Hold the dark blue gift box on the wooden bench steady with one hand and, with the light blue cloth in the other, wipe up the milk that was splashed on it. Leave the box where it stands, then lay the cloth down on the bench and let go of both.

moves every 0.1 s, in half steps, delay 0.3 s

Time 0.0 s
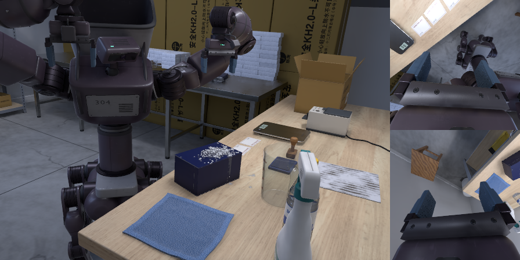C520 R421532470501600499597500523094e338510474 L526544535500600500403500477094e557521613

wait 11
R510506501499504496460 L483504480499500504486
R522514501497510492460 L468506460497500508500
R532520500497514490460 L456510441497498510500
R536522501497514490500 L453510438497498510500
R537520503496514488500 L449508438497500510500e555550372
R529516502497512490500e513512488 L459508453497500508500e562588357
R520514499499510492500e510516487 L473508465499500508500e553612354
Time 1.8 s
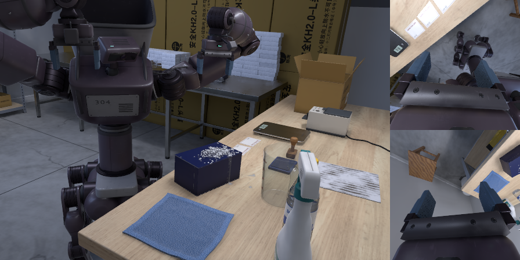C520 R426535470505600498599495516094e340511473 L519545527495600499403495477089e564522598

R516510500499506494460e509514489 L482504474497498506500e530594381
R512508502497506494460e507506493 L483502476
R513504504497506496470 L481502480499500504500
R514508502499506496500 L481504478
R516510498499506496500 L483506476499500504500
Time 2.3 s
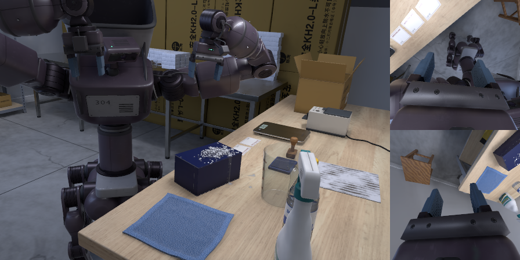C520 R432539470512599495599489508054e342513471 L512547516488599496404488476080e574543567

R514510500499506494500 L481504476499500504500e496506468
R519512504497508492500 L475506467497498506500e494502467
R537520503496514488500 L459512437497498510500e486500441
R552534499494522485500 L447524406496498515500e480518414
R560538498494526483500 L449532390496498517500
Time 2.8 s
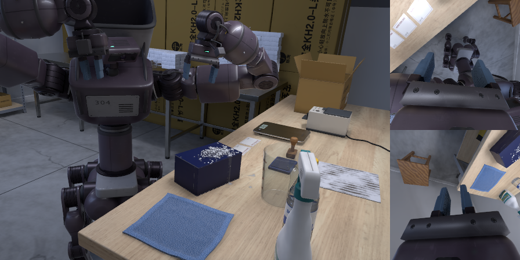C520 R435541471515599493599485502024e344514470 L507548511485599496404485476080e573547556

R559534504493526481500 L457536391494498513500
R559530504493524479500 L469540391495500505500
R557532502493524479500 L479546388494500497500e467516432
R553534501493526481500 L491552386494500489500e468508440
R551532503493526481500 L501552389494500487500e466510444
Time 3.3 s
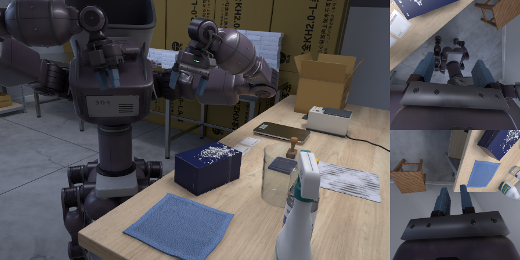C520 R449548471527595484594471485024e352515467 L496554488475596492407474475080e567554533

R549530504493524481500 L508556392496500486500
R548532500493524481500 L513560389496500488500
R550532499493526481500e544500496 L518562391494500487500
R555536501493526481500e550498497 L518560391494500487500
R565544503494524483500 L518558393494500487500
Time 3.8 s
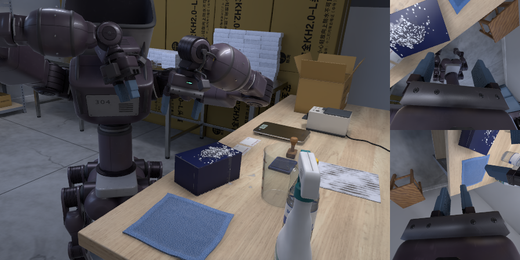C520 R461555472537589473584456469024e359515466 L494566463483598489405480476080e560557521

R571552505494524483500 L518560393496500488500
R571556503493524481500 L520562392496500488500
R563552502493524481500 L518560391496498488500
R555546503493524481500 L516556393494500487500e441508449
R549540502494522483500 L515552401494500489500e441504453
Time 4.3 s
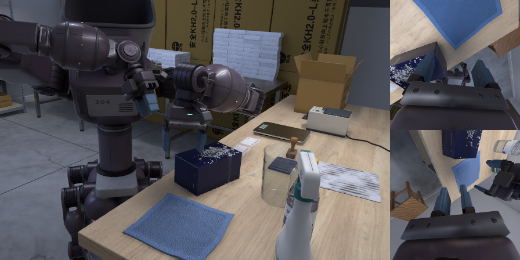C520 R477567472543580459566440454024e378518464 L498582433494599487403491477080e547564506

R538534501496518486500e551518503 L516544421495500491500
R524522501497512490500 L511532444497500494500
R512508502 L506514473497500496500
hold
hold
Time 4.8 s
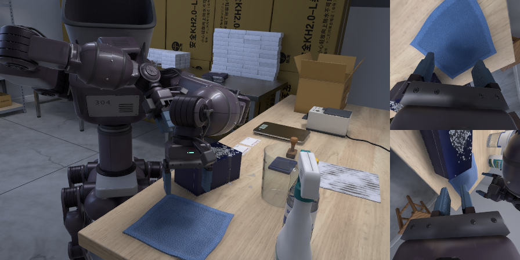C520 R490578472546572447548430446024e392523465 L502595410503599484403499477080e534566495

L502502500
hold
hold
L502498500
hold
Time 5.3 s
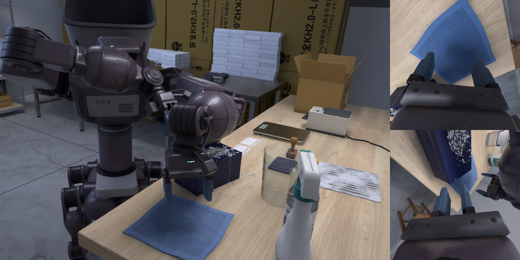C520 R491578473546571446546429446024e393524465 L502596408504599483403500477080e533566495

hold
hold
R505516491 L498516500
R512536484 L496536503
R517556478 L494560503
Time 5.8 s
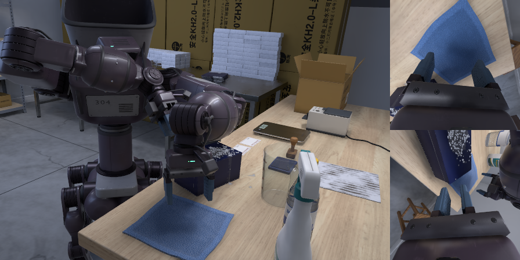C520 R491578473546571446546429446024e393524465 L502596408504599483403500477080e533566495

R519558475 L496564503
R517548478 L494550503
R514536484 L496534503
R512528484 L498524500
R512526486e510512499 L500524500
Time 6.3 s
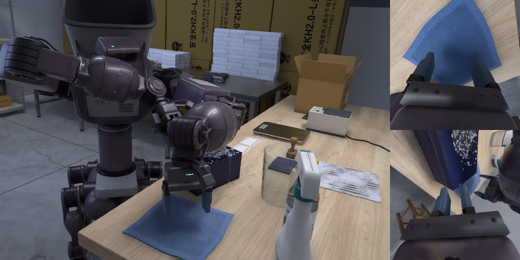C520 R494587469546571446546429446024e395530463 L502606408504599483403500477080e533571495

R509524489 L500524500
R505518495 L500522500
R502514498 L500512500
hold
hold
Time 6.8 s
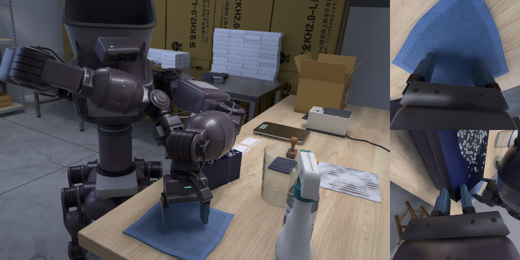C520 R497594465546570446546429447024e398535462 L501613408504599483403500477080e533575496

hold
hold
hold
hold
L502500498
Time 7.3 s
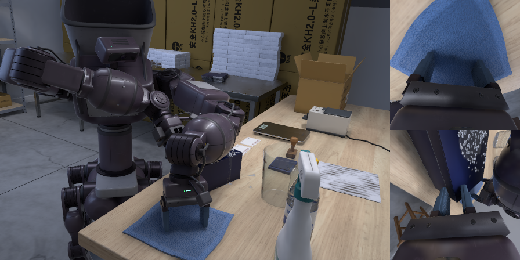C520 R497595465547569445545428447025e399535462 L501614409504599483403500477080e533576496

hold
hold
hold
R501510496 L502504498
R501508496 L502506498
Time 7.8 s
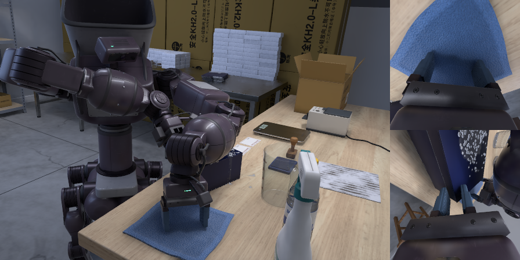C520 R497595465547569445545428447025e399536462 L501614409504599483403500477080e533576496

L502506498
R500508498
hold
hold
L502504500500500500490
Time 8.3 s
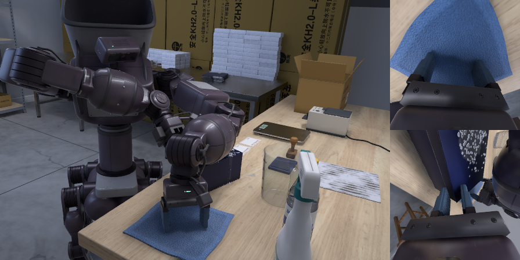C520 R497594465547570445545428447025e399535462 L501615408504598483403500477080e533576496

L502504500500500500490
L502504498500500500490
hold
L500504498500500500490
L500504500500500500490
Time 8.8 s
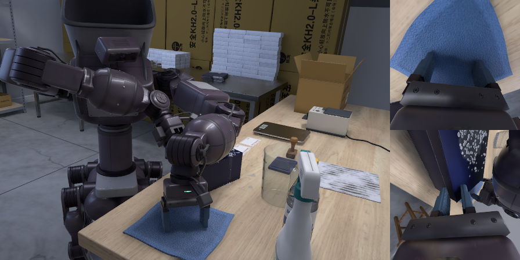C520 R497594465547570446545428447025e399535462 L501615408504599483403500477080e533576496

L500504500500500500490
L502504500500500500490
L502504500500500500490
L502504500500500500490
L500504498500500500490
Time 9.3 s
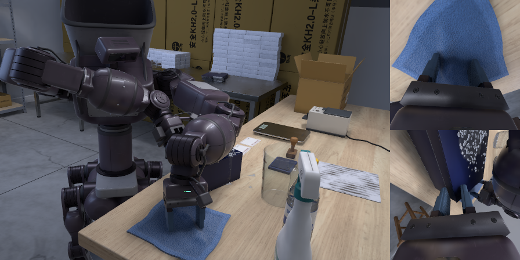C520 R497594465547570446545428447025e399535462 L501615408504598483403500477056e533576496

L500504498500500500490
L500504498500500500490
L502504500500500500490
L502504500500500500490
L502504500500500500490
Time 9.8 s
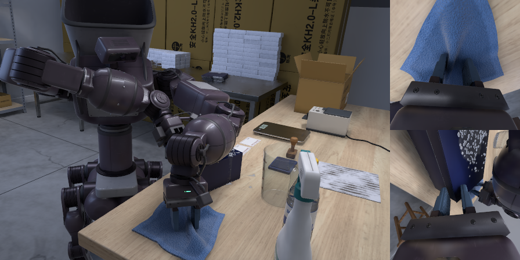C520 R497594465547570446545428447025e399535462 L501615408504598483403500477031e533576496

L500504498500500500490
L500504498500500500492
L500504498500500500494
hold
hold
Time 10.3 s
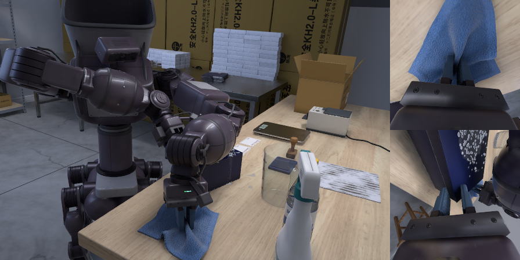C520 R497594465547570446545428447025e399535462 L501615408504598483403500477012e533576496

hold
hold
hold
hold
hold
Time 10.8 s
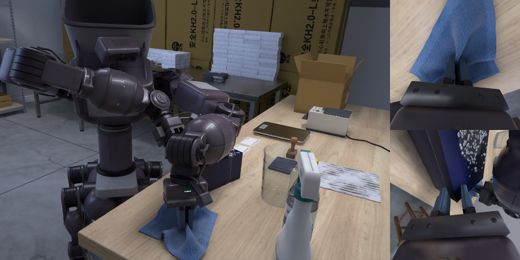C520 R497594465547570446545428447025e399535462 L501615408504598483403500477007e533576496

hold
hold
hold
hold
hold
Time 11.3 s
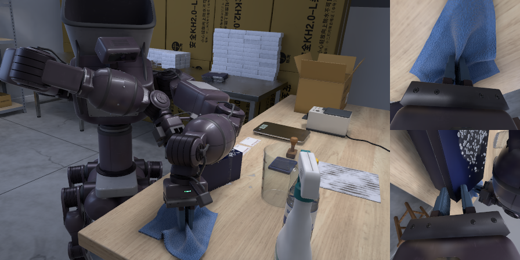C520 R497594465547570446545428447025e399535462 L501615408504598483403500477007e533576496

hold
hold
hold
hold
hold
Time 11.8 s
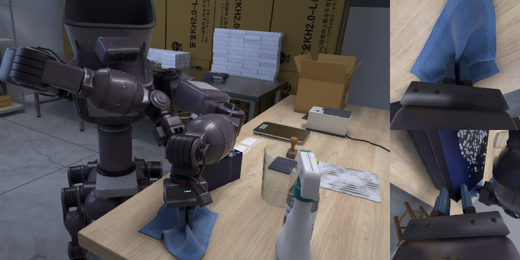C520 R497594465547570446545428447025e399535462 L501615408504598483403500477007e533576496

hold
hold
hold
hold
hold
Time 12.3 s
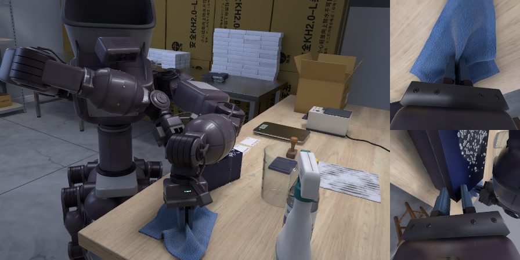C520 R497594465547570446545428447025e399535462 L501615408504598483403500477007e533576496

hold
hold
hold
hold
hold
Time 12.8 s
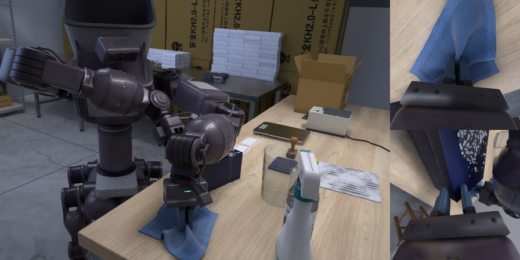C520 R497594465547570446545428447025e399535462 L501615408504598483403500477007e533576496

hold
hold
hold
hold
hold
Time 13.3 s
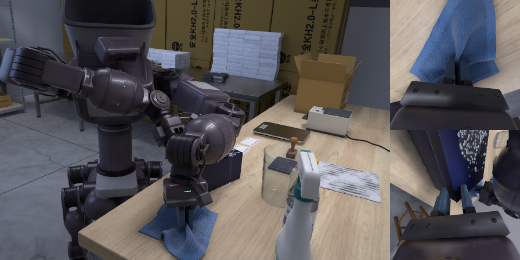C520 R497594465547570446545428447025e399535462 L501615408504598483403500477007e533576496

hold
L503482504502506502500
L505456509505516505500e511472505
R500508498 L508420515507526509500
L509400521510532511500
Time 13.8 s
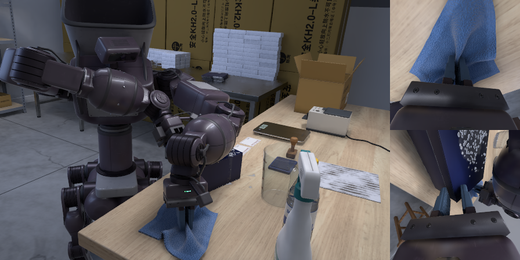C520 R497594465547570446545428447025e399535462 L501615408504598483403500477007e533576496

L509392525510534513500
L514394526510536513500
L521400538512536513500
L527410549512536513500
L535430562512536513500e540464531
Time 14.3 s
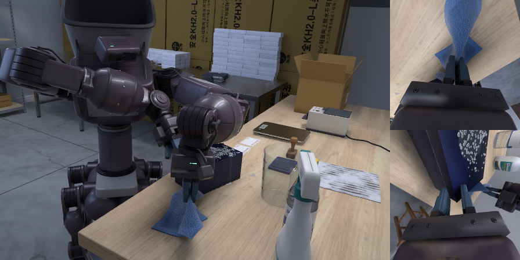C520 R497594465547570446545428447025e399535462 L503593413492599490400492501006e537565497

L540452569510536513500e552460543
L549470582510536513500e565458560
L555480594512536513500e568462572
L560488601512536513500e569470580
L560492603512536513500e565480580
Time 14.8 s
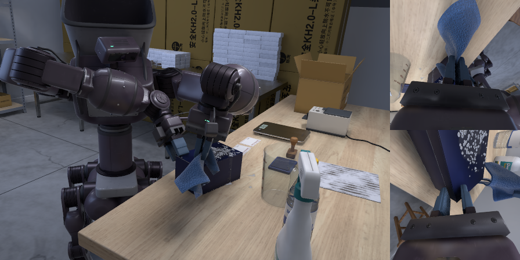C520 R497594465547570446545428447025e399535462 L511574427481598503407481530006e547555506

L562492605512536513500e560478585
L564492604512536511500e552480584
L562490603512534511500e545484583
L557496597512534513500e538492576
L549514580510528511500
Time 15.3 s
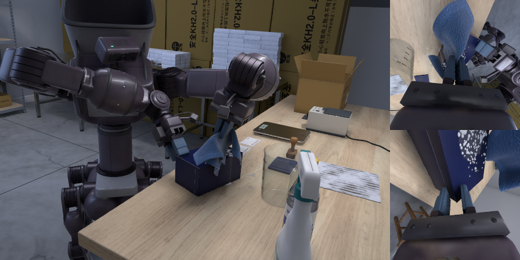C520 R497594465547570446545428447025e399535462 L525571453474595519423468555006e563549527

L538534561507522507500
L525562537504512503500
L512582517
L504582503
L502566500
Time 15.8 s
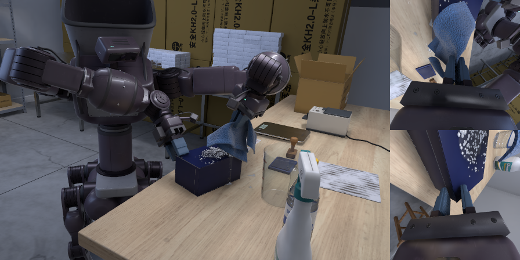C520 R497594465547570446545428447025e399535462 L536572472473591530440459568006e569548541

L502550498
L500542498
L500526500
L500512500500500500490
hold
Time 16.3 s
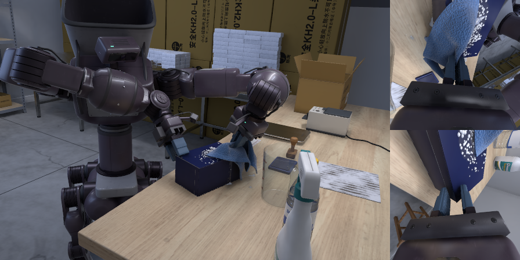C520 R497594465547570446545428447025e399535462 L538589475473591532441458569006e571553544

hold
hold
hold
hold
hold
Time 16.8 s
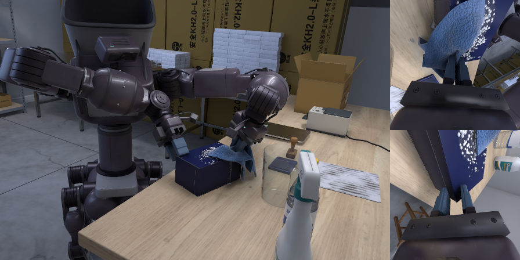C520 R497594465547570446545428447025e399535462 L538591475473591531441458569005e571554544

hold
hold
hold
L514506498
L522506501
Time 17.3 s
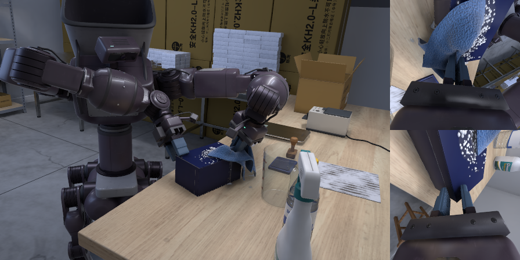C520 R497594465547570446545428447025e399535462 L538591475473591532441458569005e571554544

L503506522
L472506546
L450504563e510478545
L444504566
L444506566
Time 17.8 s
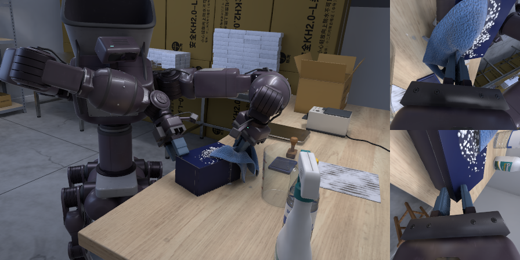C520 R497594465547570446545428447025e399535462 L539592477473591531441458569005e572553548

L448506561
L458504534
L472504502
L501506466
L531504443
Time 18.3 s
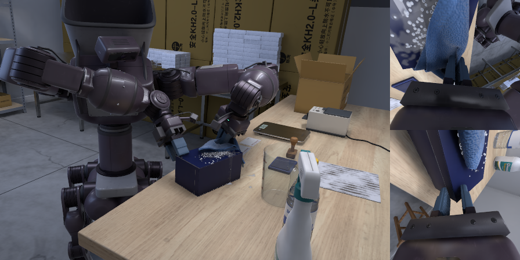C520 R497594465547570446545428447025e399535462 L527592491473591531441459569005e574549556

L549506431
L553506430
L553506430e488512453
L550506435
L525506448
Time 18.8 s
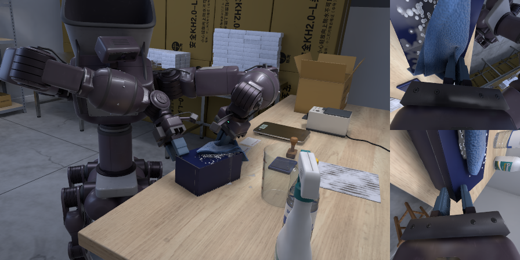C520 R497594465547570446545428447025e399535462 L530592482472590532441457569005e572553548

L496506472
L463506513
L442504550
L431506576
L431506576
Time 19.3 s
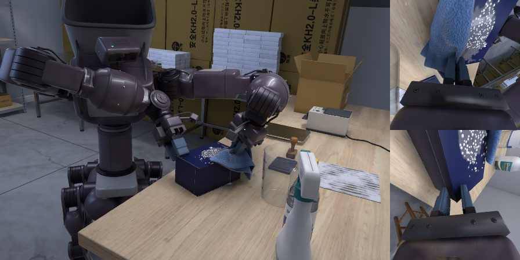C520 R497594465547570446545428447025e399535462 L537592471473591532441458569005e570554540

L440506548
L453506514
L487506478e493504475
R500508498 L524506454
L547506441
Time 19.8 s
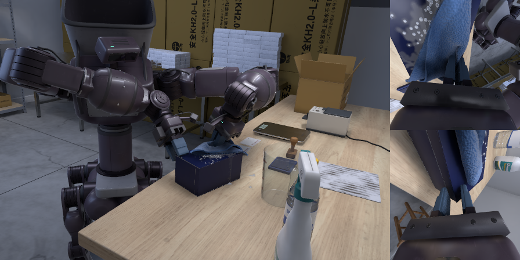C520 R497594465547570446545428447025e399535462 L522591485473591531441459569005e572552548

L552506439
L552506437
L548506439
L524506452
L497506474
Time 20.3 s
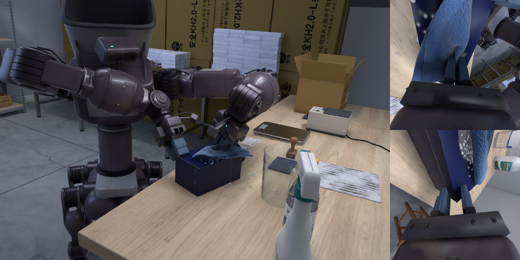C520 R497594465547570446545428447025e399536462 L528591474472590532441457569005e570555539

L471506508
L454504536e509490521
L447506556e512486533
L448506561
L450506561
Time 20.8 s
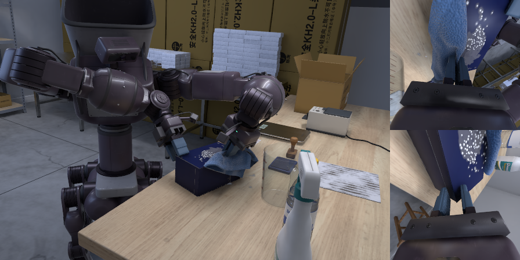C520 R497594465547570446545428447025e399535462 L529591468473591531441459569005e569555537

L451506557
L460506530
L472506500
L500506468
L527506448
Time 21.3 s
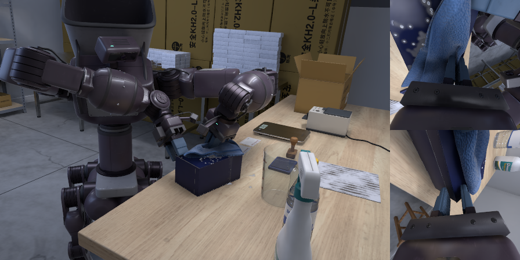C520 R497594465547570446545428447025e399535462 L517591482473591531441459569005e571553543

L546506437
L550506435
L550506435e483506462
L546506439e483504462
L524506452e484504468
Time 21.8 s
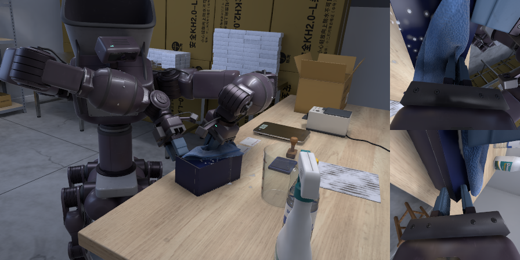C520 R497594465547570446545428447025e399535462 L520591472472591532441457569005e568556536

L498508468
hold
L493504495
hold
hold
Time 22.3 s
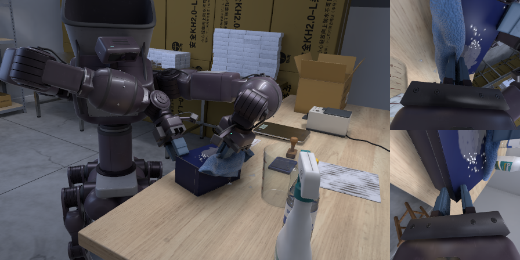C520 R497594465547570446545428447025e399535462 L526592461473591532441458569005e565557529

hold
hold
hold
hold
hold
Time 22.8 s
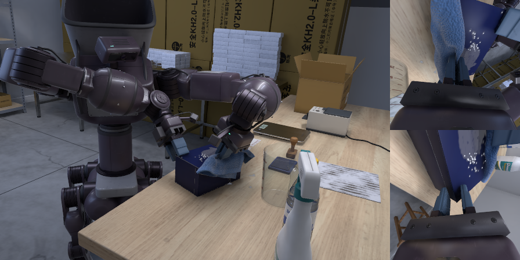C520 R497594465547570446545428447025e399535462 L526592461473591532441458569005e565557529

hold
hold
hold
hold
hold
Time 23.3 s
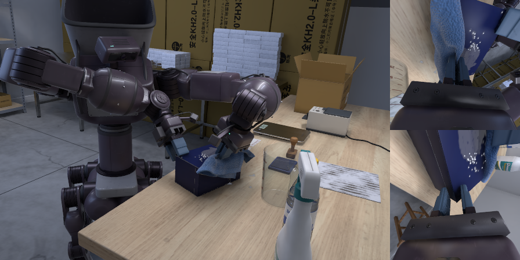C520 R497594465547570446545428447025e399535462 L526592461473591532441458569005e565557529

hold
L473506528
L449506557
L434506579
L435506573
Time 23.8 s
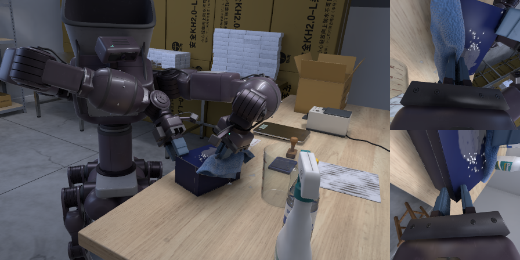C520 R497594465547570446545428447025e399535462 L526592461473591532441458569005e565557530

L452506545
L471506510
L493506481e491500481
L509506462
L532506449
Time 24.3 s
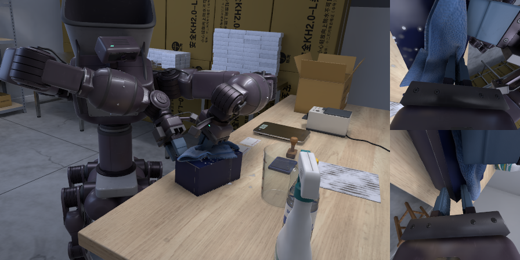C520 R497594465547570446545428447025e399535462 L512591475473591531441459569005e568556535

L547506441
L554506438
L551506441
L524506450
L492506469
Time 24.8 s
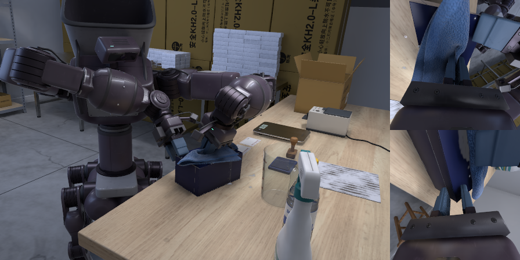C520 R497594465547570446545428447025e399535462 L518591465472591532441458569005e565557529

L466506503
L454506534e508492515
L449506557
L451506555
L471508528
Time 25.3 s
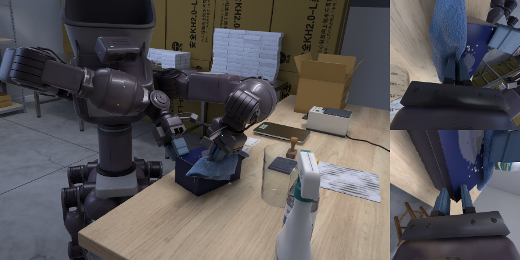C520 R497594465547570446545428447025e399535462 L520591458473591532441458569005e562558524

L493506495
L499506478
L497506474
L508506467
L527506458
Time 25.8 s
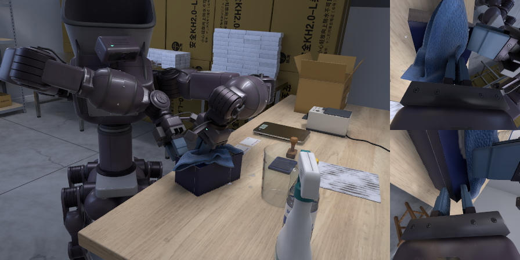C520 R497594465547570446545428447025e399535462 L511591466472591532441458569005e564557527

L538506455
L536506455
L515506460
L490506471
L469506498
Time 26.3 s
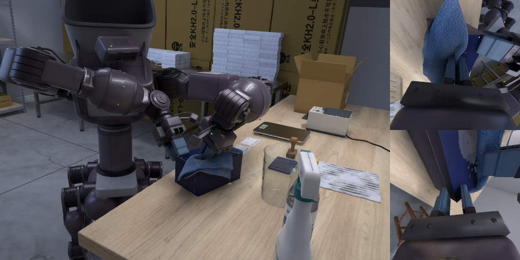C520 R497594465547570446545428447025e399535462 L515591458472591532441458569005e561558523

L463506525e507494507
L461506542
L465502543
L477484527
L496462513
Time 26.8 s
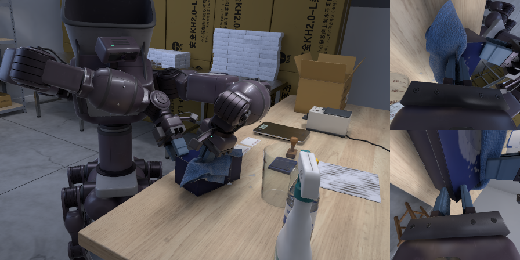C520 R497594465547570446545428447025e399535462 L513592455473591531441459569005e559559520

L519438508502498500500
L541430517502494500500
L561430530500488502500
L574440543500484502500e533466568
L583446547500482500500e534468576
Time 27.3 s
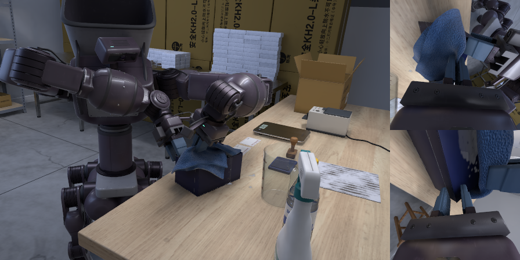C520 R497594465547570446545428447025e399535462 L510583461473591532440458568005e562554524

L581450546502482500500e528470571
R500508498502500502500 L566460538502484500500
L548470528502488500500
L526486515
hold
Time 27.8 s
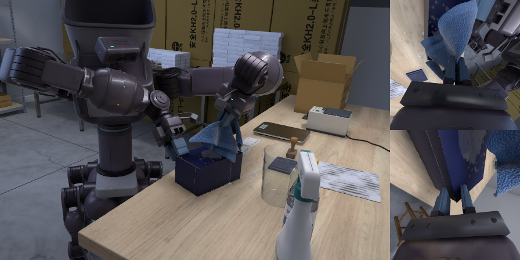C520 R497594465547570446545428447025e398535462 L527569471468591528432458561005e568548538

L502502498500500500500
L500502498
hold
hold
hold
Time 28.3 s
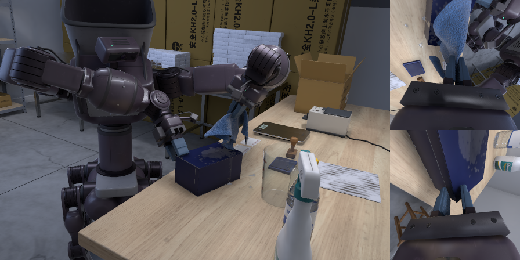C520 R497594465547570446545429447025e398535462 L533565475467591526429458557005e570546544

hold
hold
hold
hold
hold
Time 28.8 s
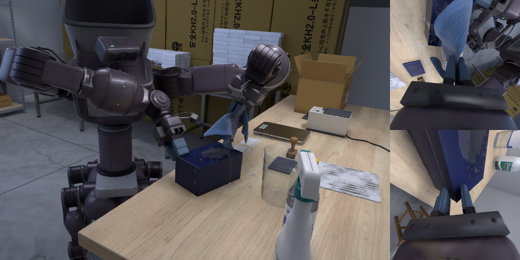C520 R497594465547570446545429447025e398535462 L533565475467591526429458557005e570546544

hold
hold
hold
hold
hold
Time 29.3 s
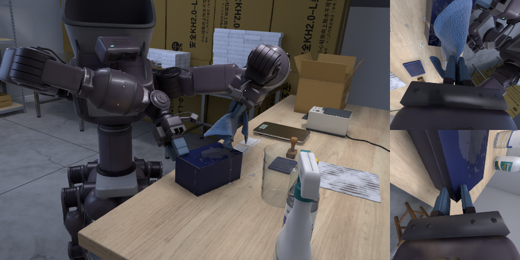C520 R497594465547570446545429447025e398535462 L533565475467591526429458557005e570546544

hold
hold
hold
hold
hold
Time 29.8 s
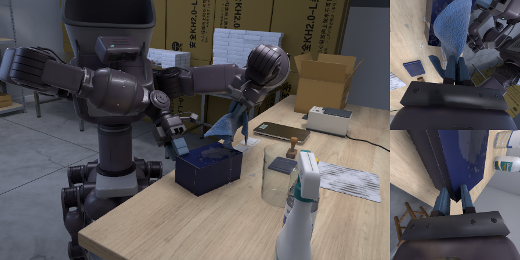C520 R497594465547570446545429447025e398535462 L533565475467591526429458557005e570546544

hold
hold
hold
hold
hold
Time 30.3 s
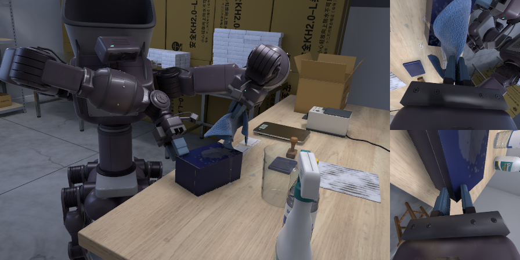C520 R497594465547570446545429447025e398535462 L533565475467591526429458557005e570546544

hold
hold
hold
hold
hold
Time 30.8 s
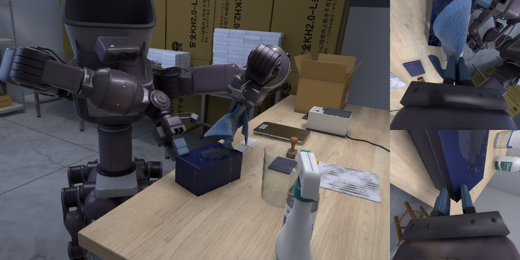C520 R497594465547570446545429447025e398535462 L533565475467591526429458557005e570546544

hold
hold
hold
hold
hold
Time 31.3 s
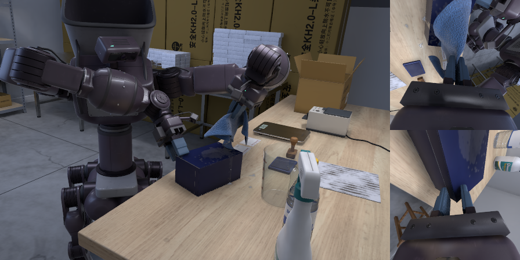C520 R497594465547570446545429447025e398535462 L533565475467591526429458557005e570546544

hold
hold
hold
hold
hold
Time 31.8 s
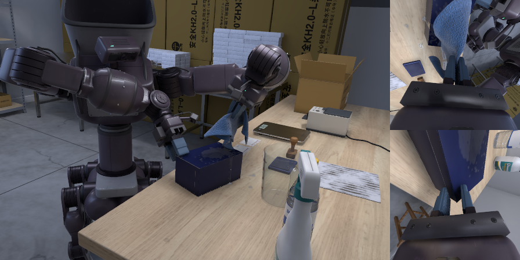C520 R497594465547570446545429447025e398535462 L533565475467591526429458557005e570546544

hold
hold
hold
hold
hold
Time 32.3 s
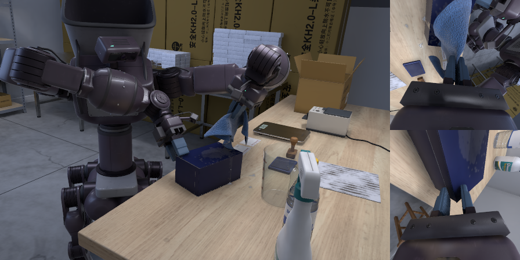C520 R497594465547570446545429447025e398535462 L533565475467591526429458557005e570546544

hold
R498506500 L497502496
R495496505 L488502483502500502500
R493486511 L471502467504502503500
R511484523 L453500448505506505500
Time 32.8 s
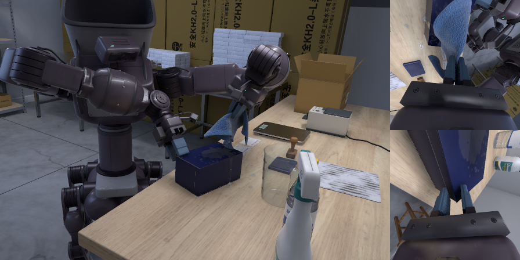C520 R497594465547570446545429447025e398535462 L533565475467591526429458557005e570546544

R533488536 L439500436505508507500e463508418
R551500546 L432504428507510507500e452494412
R552506541 L432508428509508507500e446494414
R538510527 L429520439507508507500e452508430
R522512511 L434538458505506507500e462520445
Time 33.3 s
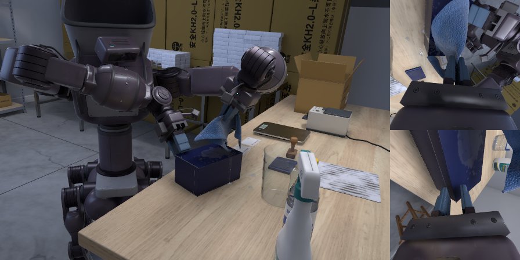C520 R501592470546571446546429446024e404534465 L524565464465588531434453558005e563547527

R510518499 L443562483e484528472
R507516491 L456574500e501530494
R504510497 L466572517e511530507
L472566520e512526511
R502510498 L482558515e509522509
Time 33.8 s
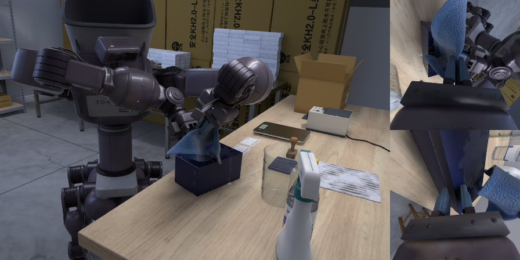C520 R508594475546571446546429446024e411536467 L509572453463585537439447559005e555550516

L489548512
L495538507
L497534504
L500522500500502500500
L500516500
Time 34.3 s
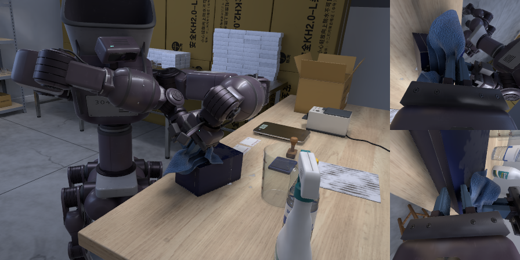C520 R508594474546570446545429447025e411536467 L502588457462585537439447559005e557557518

hold
hold
L498514502502500502500
hold
hold
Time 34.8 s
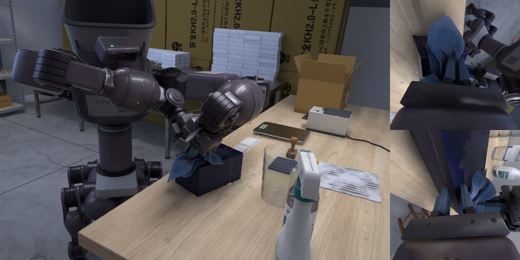C520 R508595474546570446545429447025e411536467 L502590457463585537439448560005e557557518

hold
hold
hold
hold
L475512526
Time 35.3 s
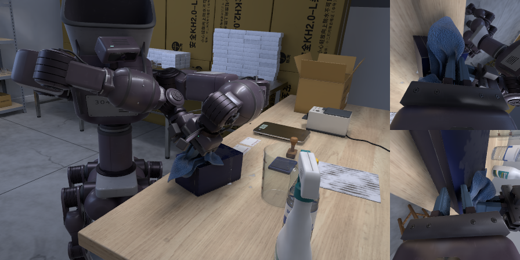C520 R508595474546570446545428447025e411537467 L502590457463585537439448560005e557557517

L453508545
L454508536
L477508507
L509508477
L533504459e488498485
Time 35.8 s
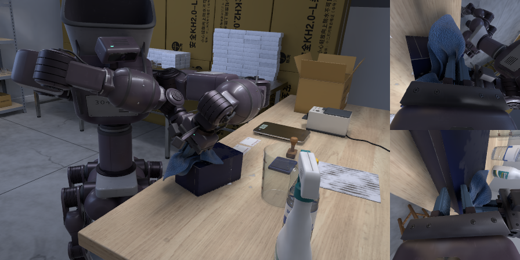C520 R508595475546570446545428447025e411537467 L497590462463585537439448560005e558557519

L533486461
L521462475498498498500
L506456487495490495500
L502460488492478489500
L500470486492470487500
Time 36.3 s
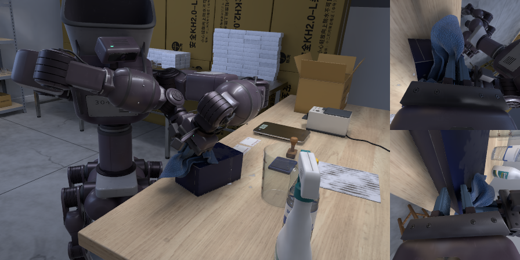C520 R508594474546570446545429447025e411536467 L500588456462585537440447559005e556556516

L499468480490466485500
L501472476490466483500
L500476470490466483500
L499484462490466483500e489476491
L500488454490466483500e484478486
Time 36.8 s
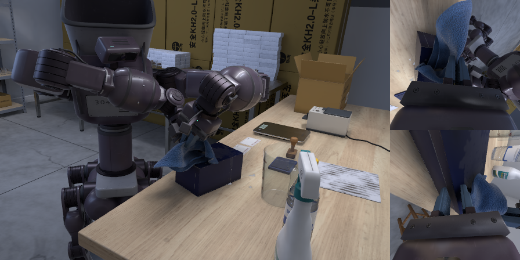C520 R508594474546570446545429447025e411536467 L500578452465591523423458548005e556550517

L499494450490468483500e481482482
L501500447490468483500
L501504445490466483500
L502506439490466483500
L499510434488466483500
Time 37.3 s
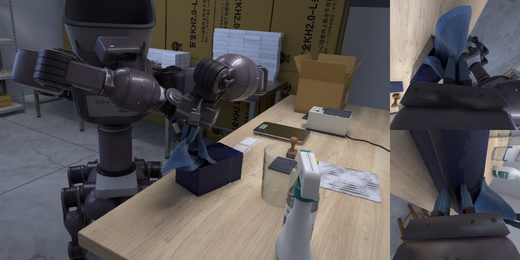C520 R508594474546570446545429447025e411536467 L500575442474596506407474527005e552545514

L501512435490468483500
L502510457492480489500
L502502482
hold
hold
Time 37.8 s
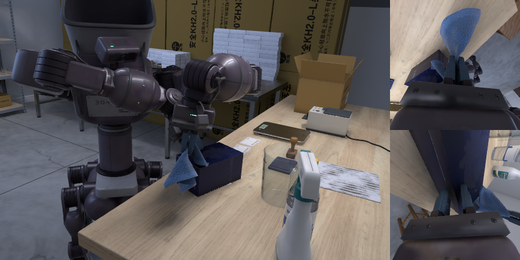C520 R508594474547570446545429447025e411536467 L500576427488599492401488501005e545544506

hold
hold
L502504498
L502506498
L500506500
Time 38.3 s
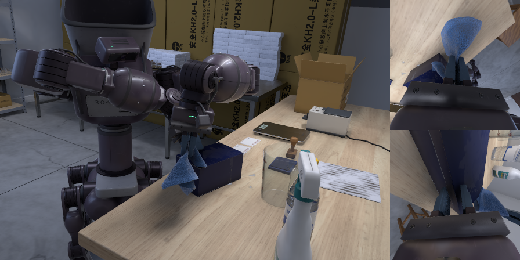C520 R508594474547570446545429447025e411536467 L500576426489599491401489501005e545544506

L500506500
L500502500500498500500
hold
hold
L502502498
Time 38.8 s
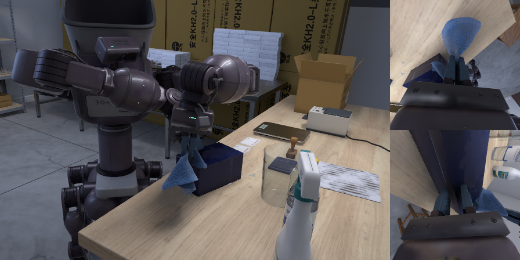C520 R508594474547570446545429447025e411536467 L500577426489599491401489501005e545545506

hold
hold
hold
hold
hold
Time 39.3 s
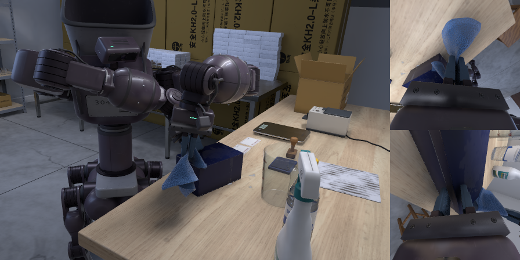C520 R508594474547570446545429447025e411537467 L500577426489599491401489500005e545545506

hold
hold
hold
hold
hold
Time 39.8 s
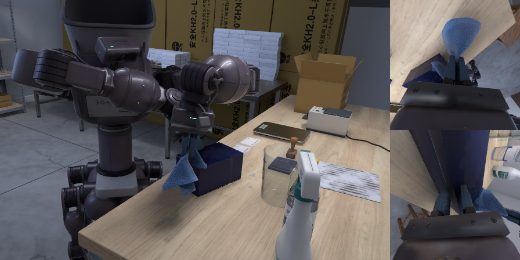C520 R508594474547570446545428447025e411537467 L500577426489599491401489500005e545545506

hold
hold
hold
hold
hold
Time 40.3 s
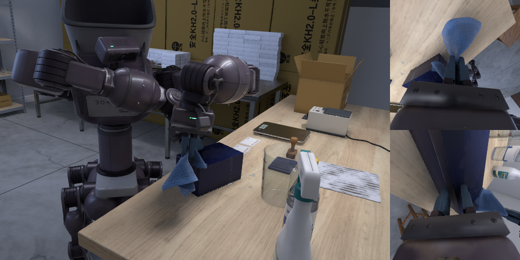C520 R508594474547570446545428447025e411537467 L500577426489599491401489500005e545545506

hold
hold
hold
hold
hold
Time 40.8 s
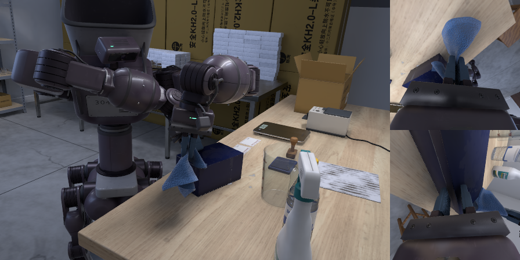C520 R508594474547570446545428447025e411537467 L500577426489599491401489500005e545545506

hold
hold
hold
hold
hold
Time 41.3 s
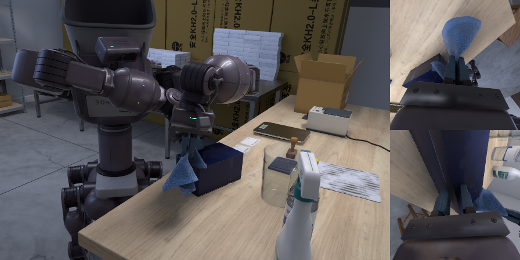C520 R508594474547570446545428447025e411537467 L500577426489599491401489500005e545545506

hold
hold
hold
hold
hold
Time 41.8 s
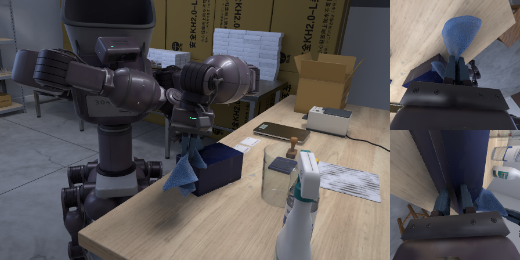C520 R508594474547570446545428447025e411537467 L500577426489599491401489500005e545545506

hold
hold
hold
hold
hold
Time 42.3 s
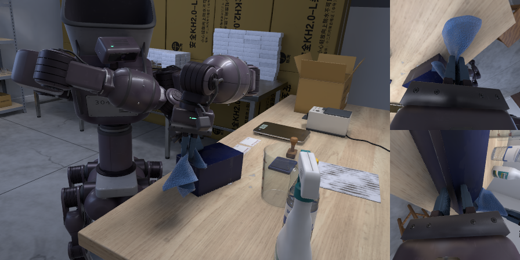C520 R508594474547570446545428447025e411537467 L500577426489599491401489500005e545545506

hold
hold
hold
hold
hold
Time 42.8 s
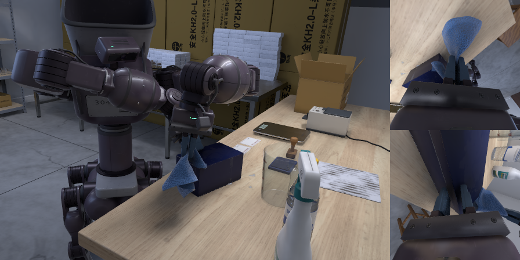C520 R508594474547570446545428447025e411537467 L500577426489599491401489500005e545545506

R489488506502500502540 L502504482497492496500
R477470509502498502540 L501506462495482491500e475490481
R463452507507490493540 L499512444492472485500
R456448502512482486540e418476475 L498518440490470483500
R454450500518476481540e399486469 L501546443492474487500
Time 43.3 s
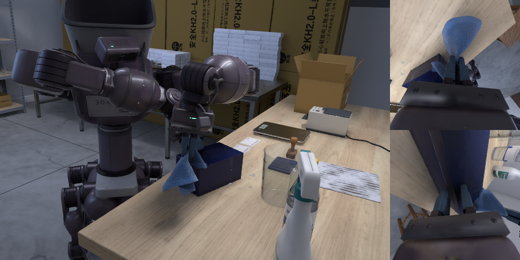C520 R507593475546570446546429446024e409535467 L500577424491599490401490497005e543545504

R460450499519472479537e397496471 L504576451495482491500
R466450503519472479500 L505598465
R472448502519472477500 L503602477498496498500
R476450505519472479500 L505592489
R476448505519472479500 L505578493
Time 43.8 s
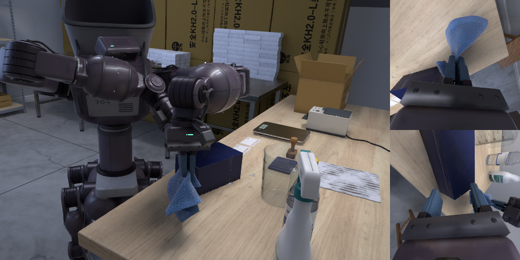C520 R497580476564568464546429446069e387532460 L501588411504599484403500478005e535549497

R480456505516476482500 L501564496
R486466504512482484500e457500498 L500552498e497520496
R494484503e478498499 L500530500
L500512500
R500500500
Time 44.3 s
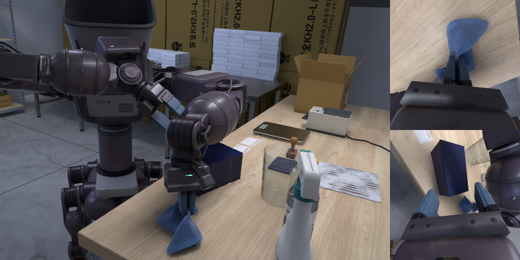C520 R491568477580559490546429446076e370534458 L501608408504598483403500477005e534558496

hold
hold
R500502500
hold
R500504500 L500500500
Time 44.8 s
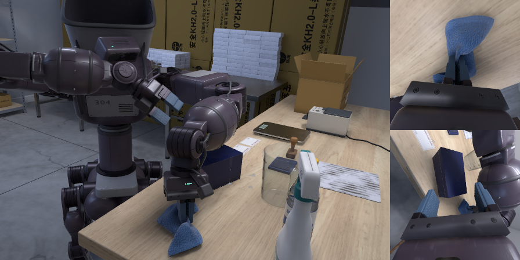C520 R490566477581558493546429446076e369533458 L501610408504598483403500477005e534558496

hold
hold
hold
L500498500500500500540
L500496500500500500540
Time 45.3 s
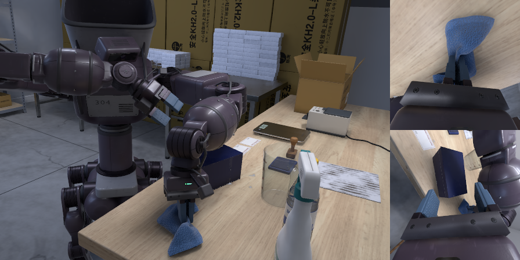C520 R490567477581558493546429446076e370534458 L501610408504598483403500477005e534558496

L500496500500500500540
L500492500500500500540
L500472500500500500540
L500448500500500500533
L503424504
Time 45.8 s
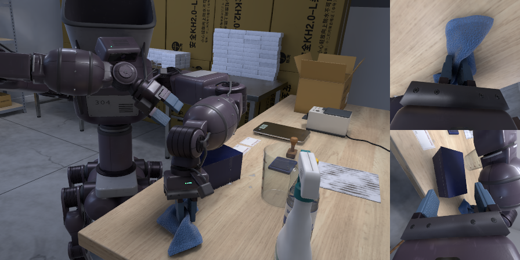C520 R490567477581558493546429446076e370534457 L501609408504598483403500477030e534558496

L509412509e503456508
L520402513e510448515
L527402519
L525418521
R500502500 L520440515
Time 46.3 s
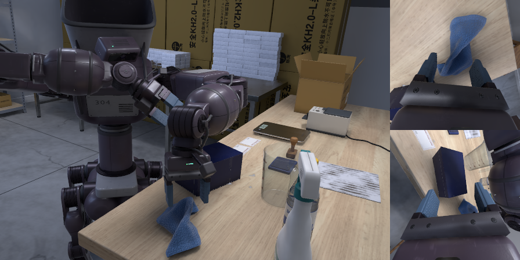C520 R490567477581558493546429446076e370533458 L502593409504598483403500477070e535549498

L511470509
L506486503
hold
hold
hold
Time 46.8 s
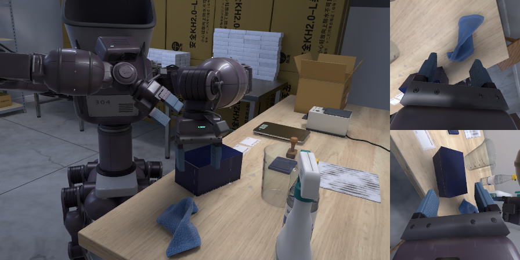C520 R490567477581558493546429446076e370534458 L507578413504598483403500477070e538543501

hold
hold
L498500498
hold
hold
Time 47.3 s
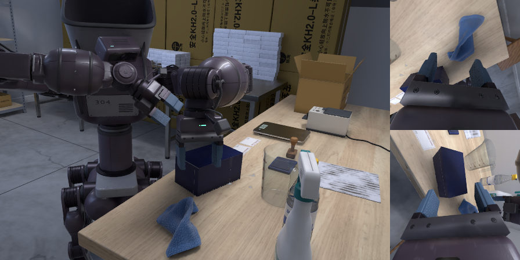C520 R490567477581558493546429446076e370533458 L507577413504598483403500477070e538543501

hold
hold
hold
hold
hold
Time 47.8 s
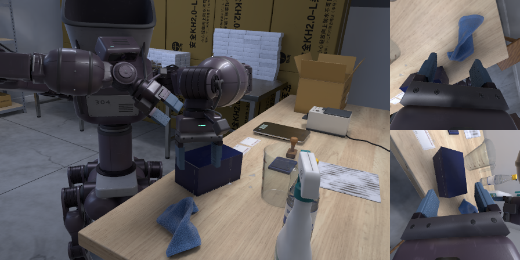C520 R490567477581558493546429446076e370533458 L507577413504598483403500477070e538543501

hold
hold
hold
hold
hold
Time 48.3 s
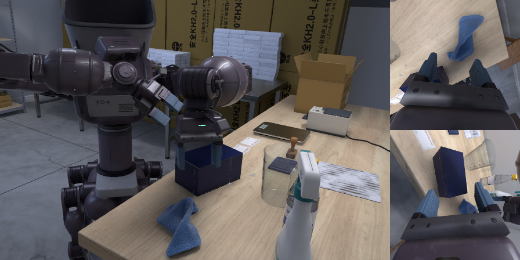C520 R490567477581558493546429446076e370533458 L507577413504598483403500477070e538543501

hold
hold
hold
hold
hold
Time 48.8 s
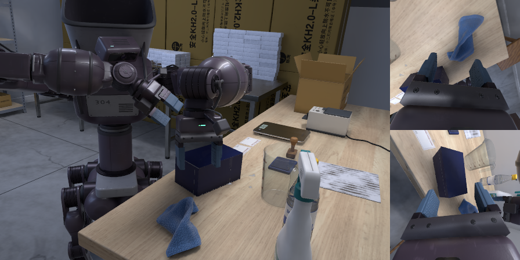C520 R490567477581558493546429446076e370533458 L507577413504598483403500477070e538543501

hold
hold
hold
hold
hold
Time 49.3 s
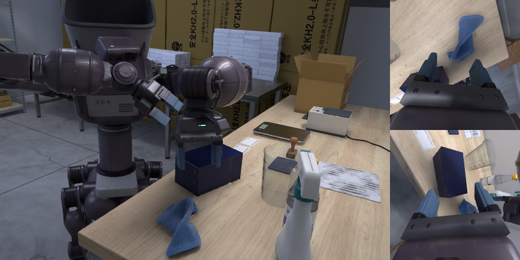C520 R490567477581558493546429446076e370533458 L507577413504598483403500477070e538543501

done
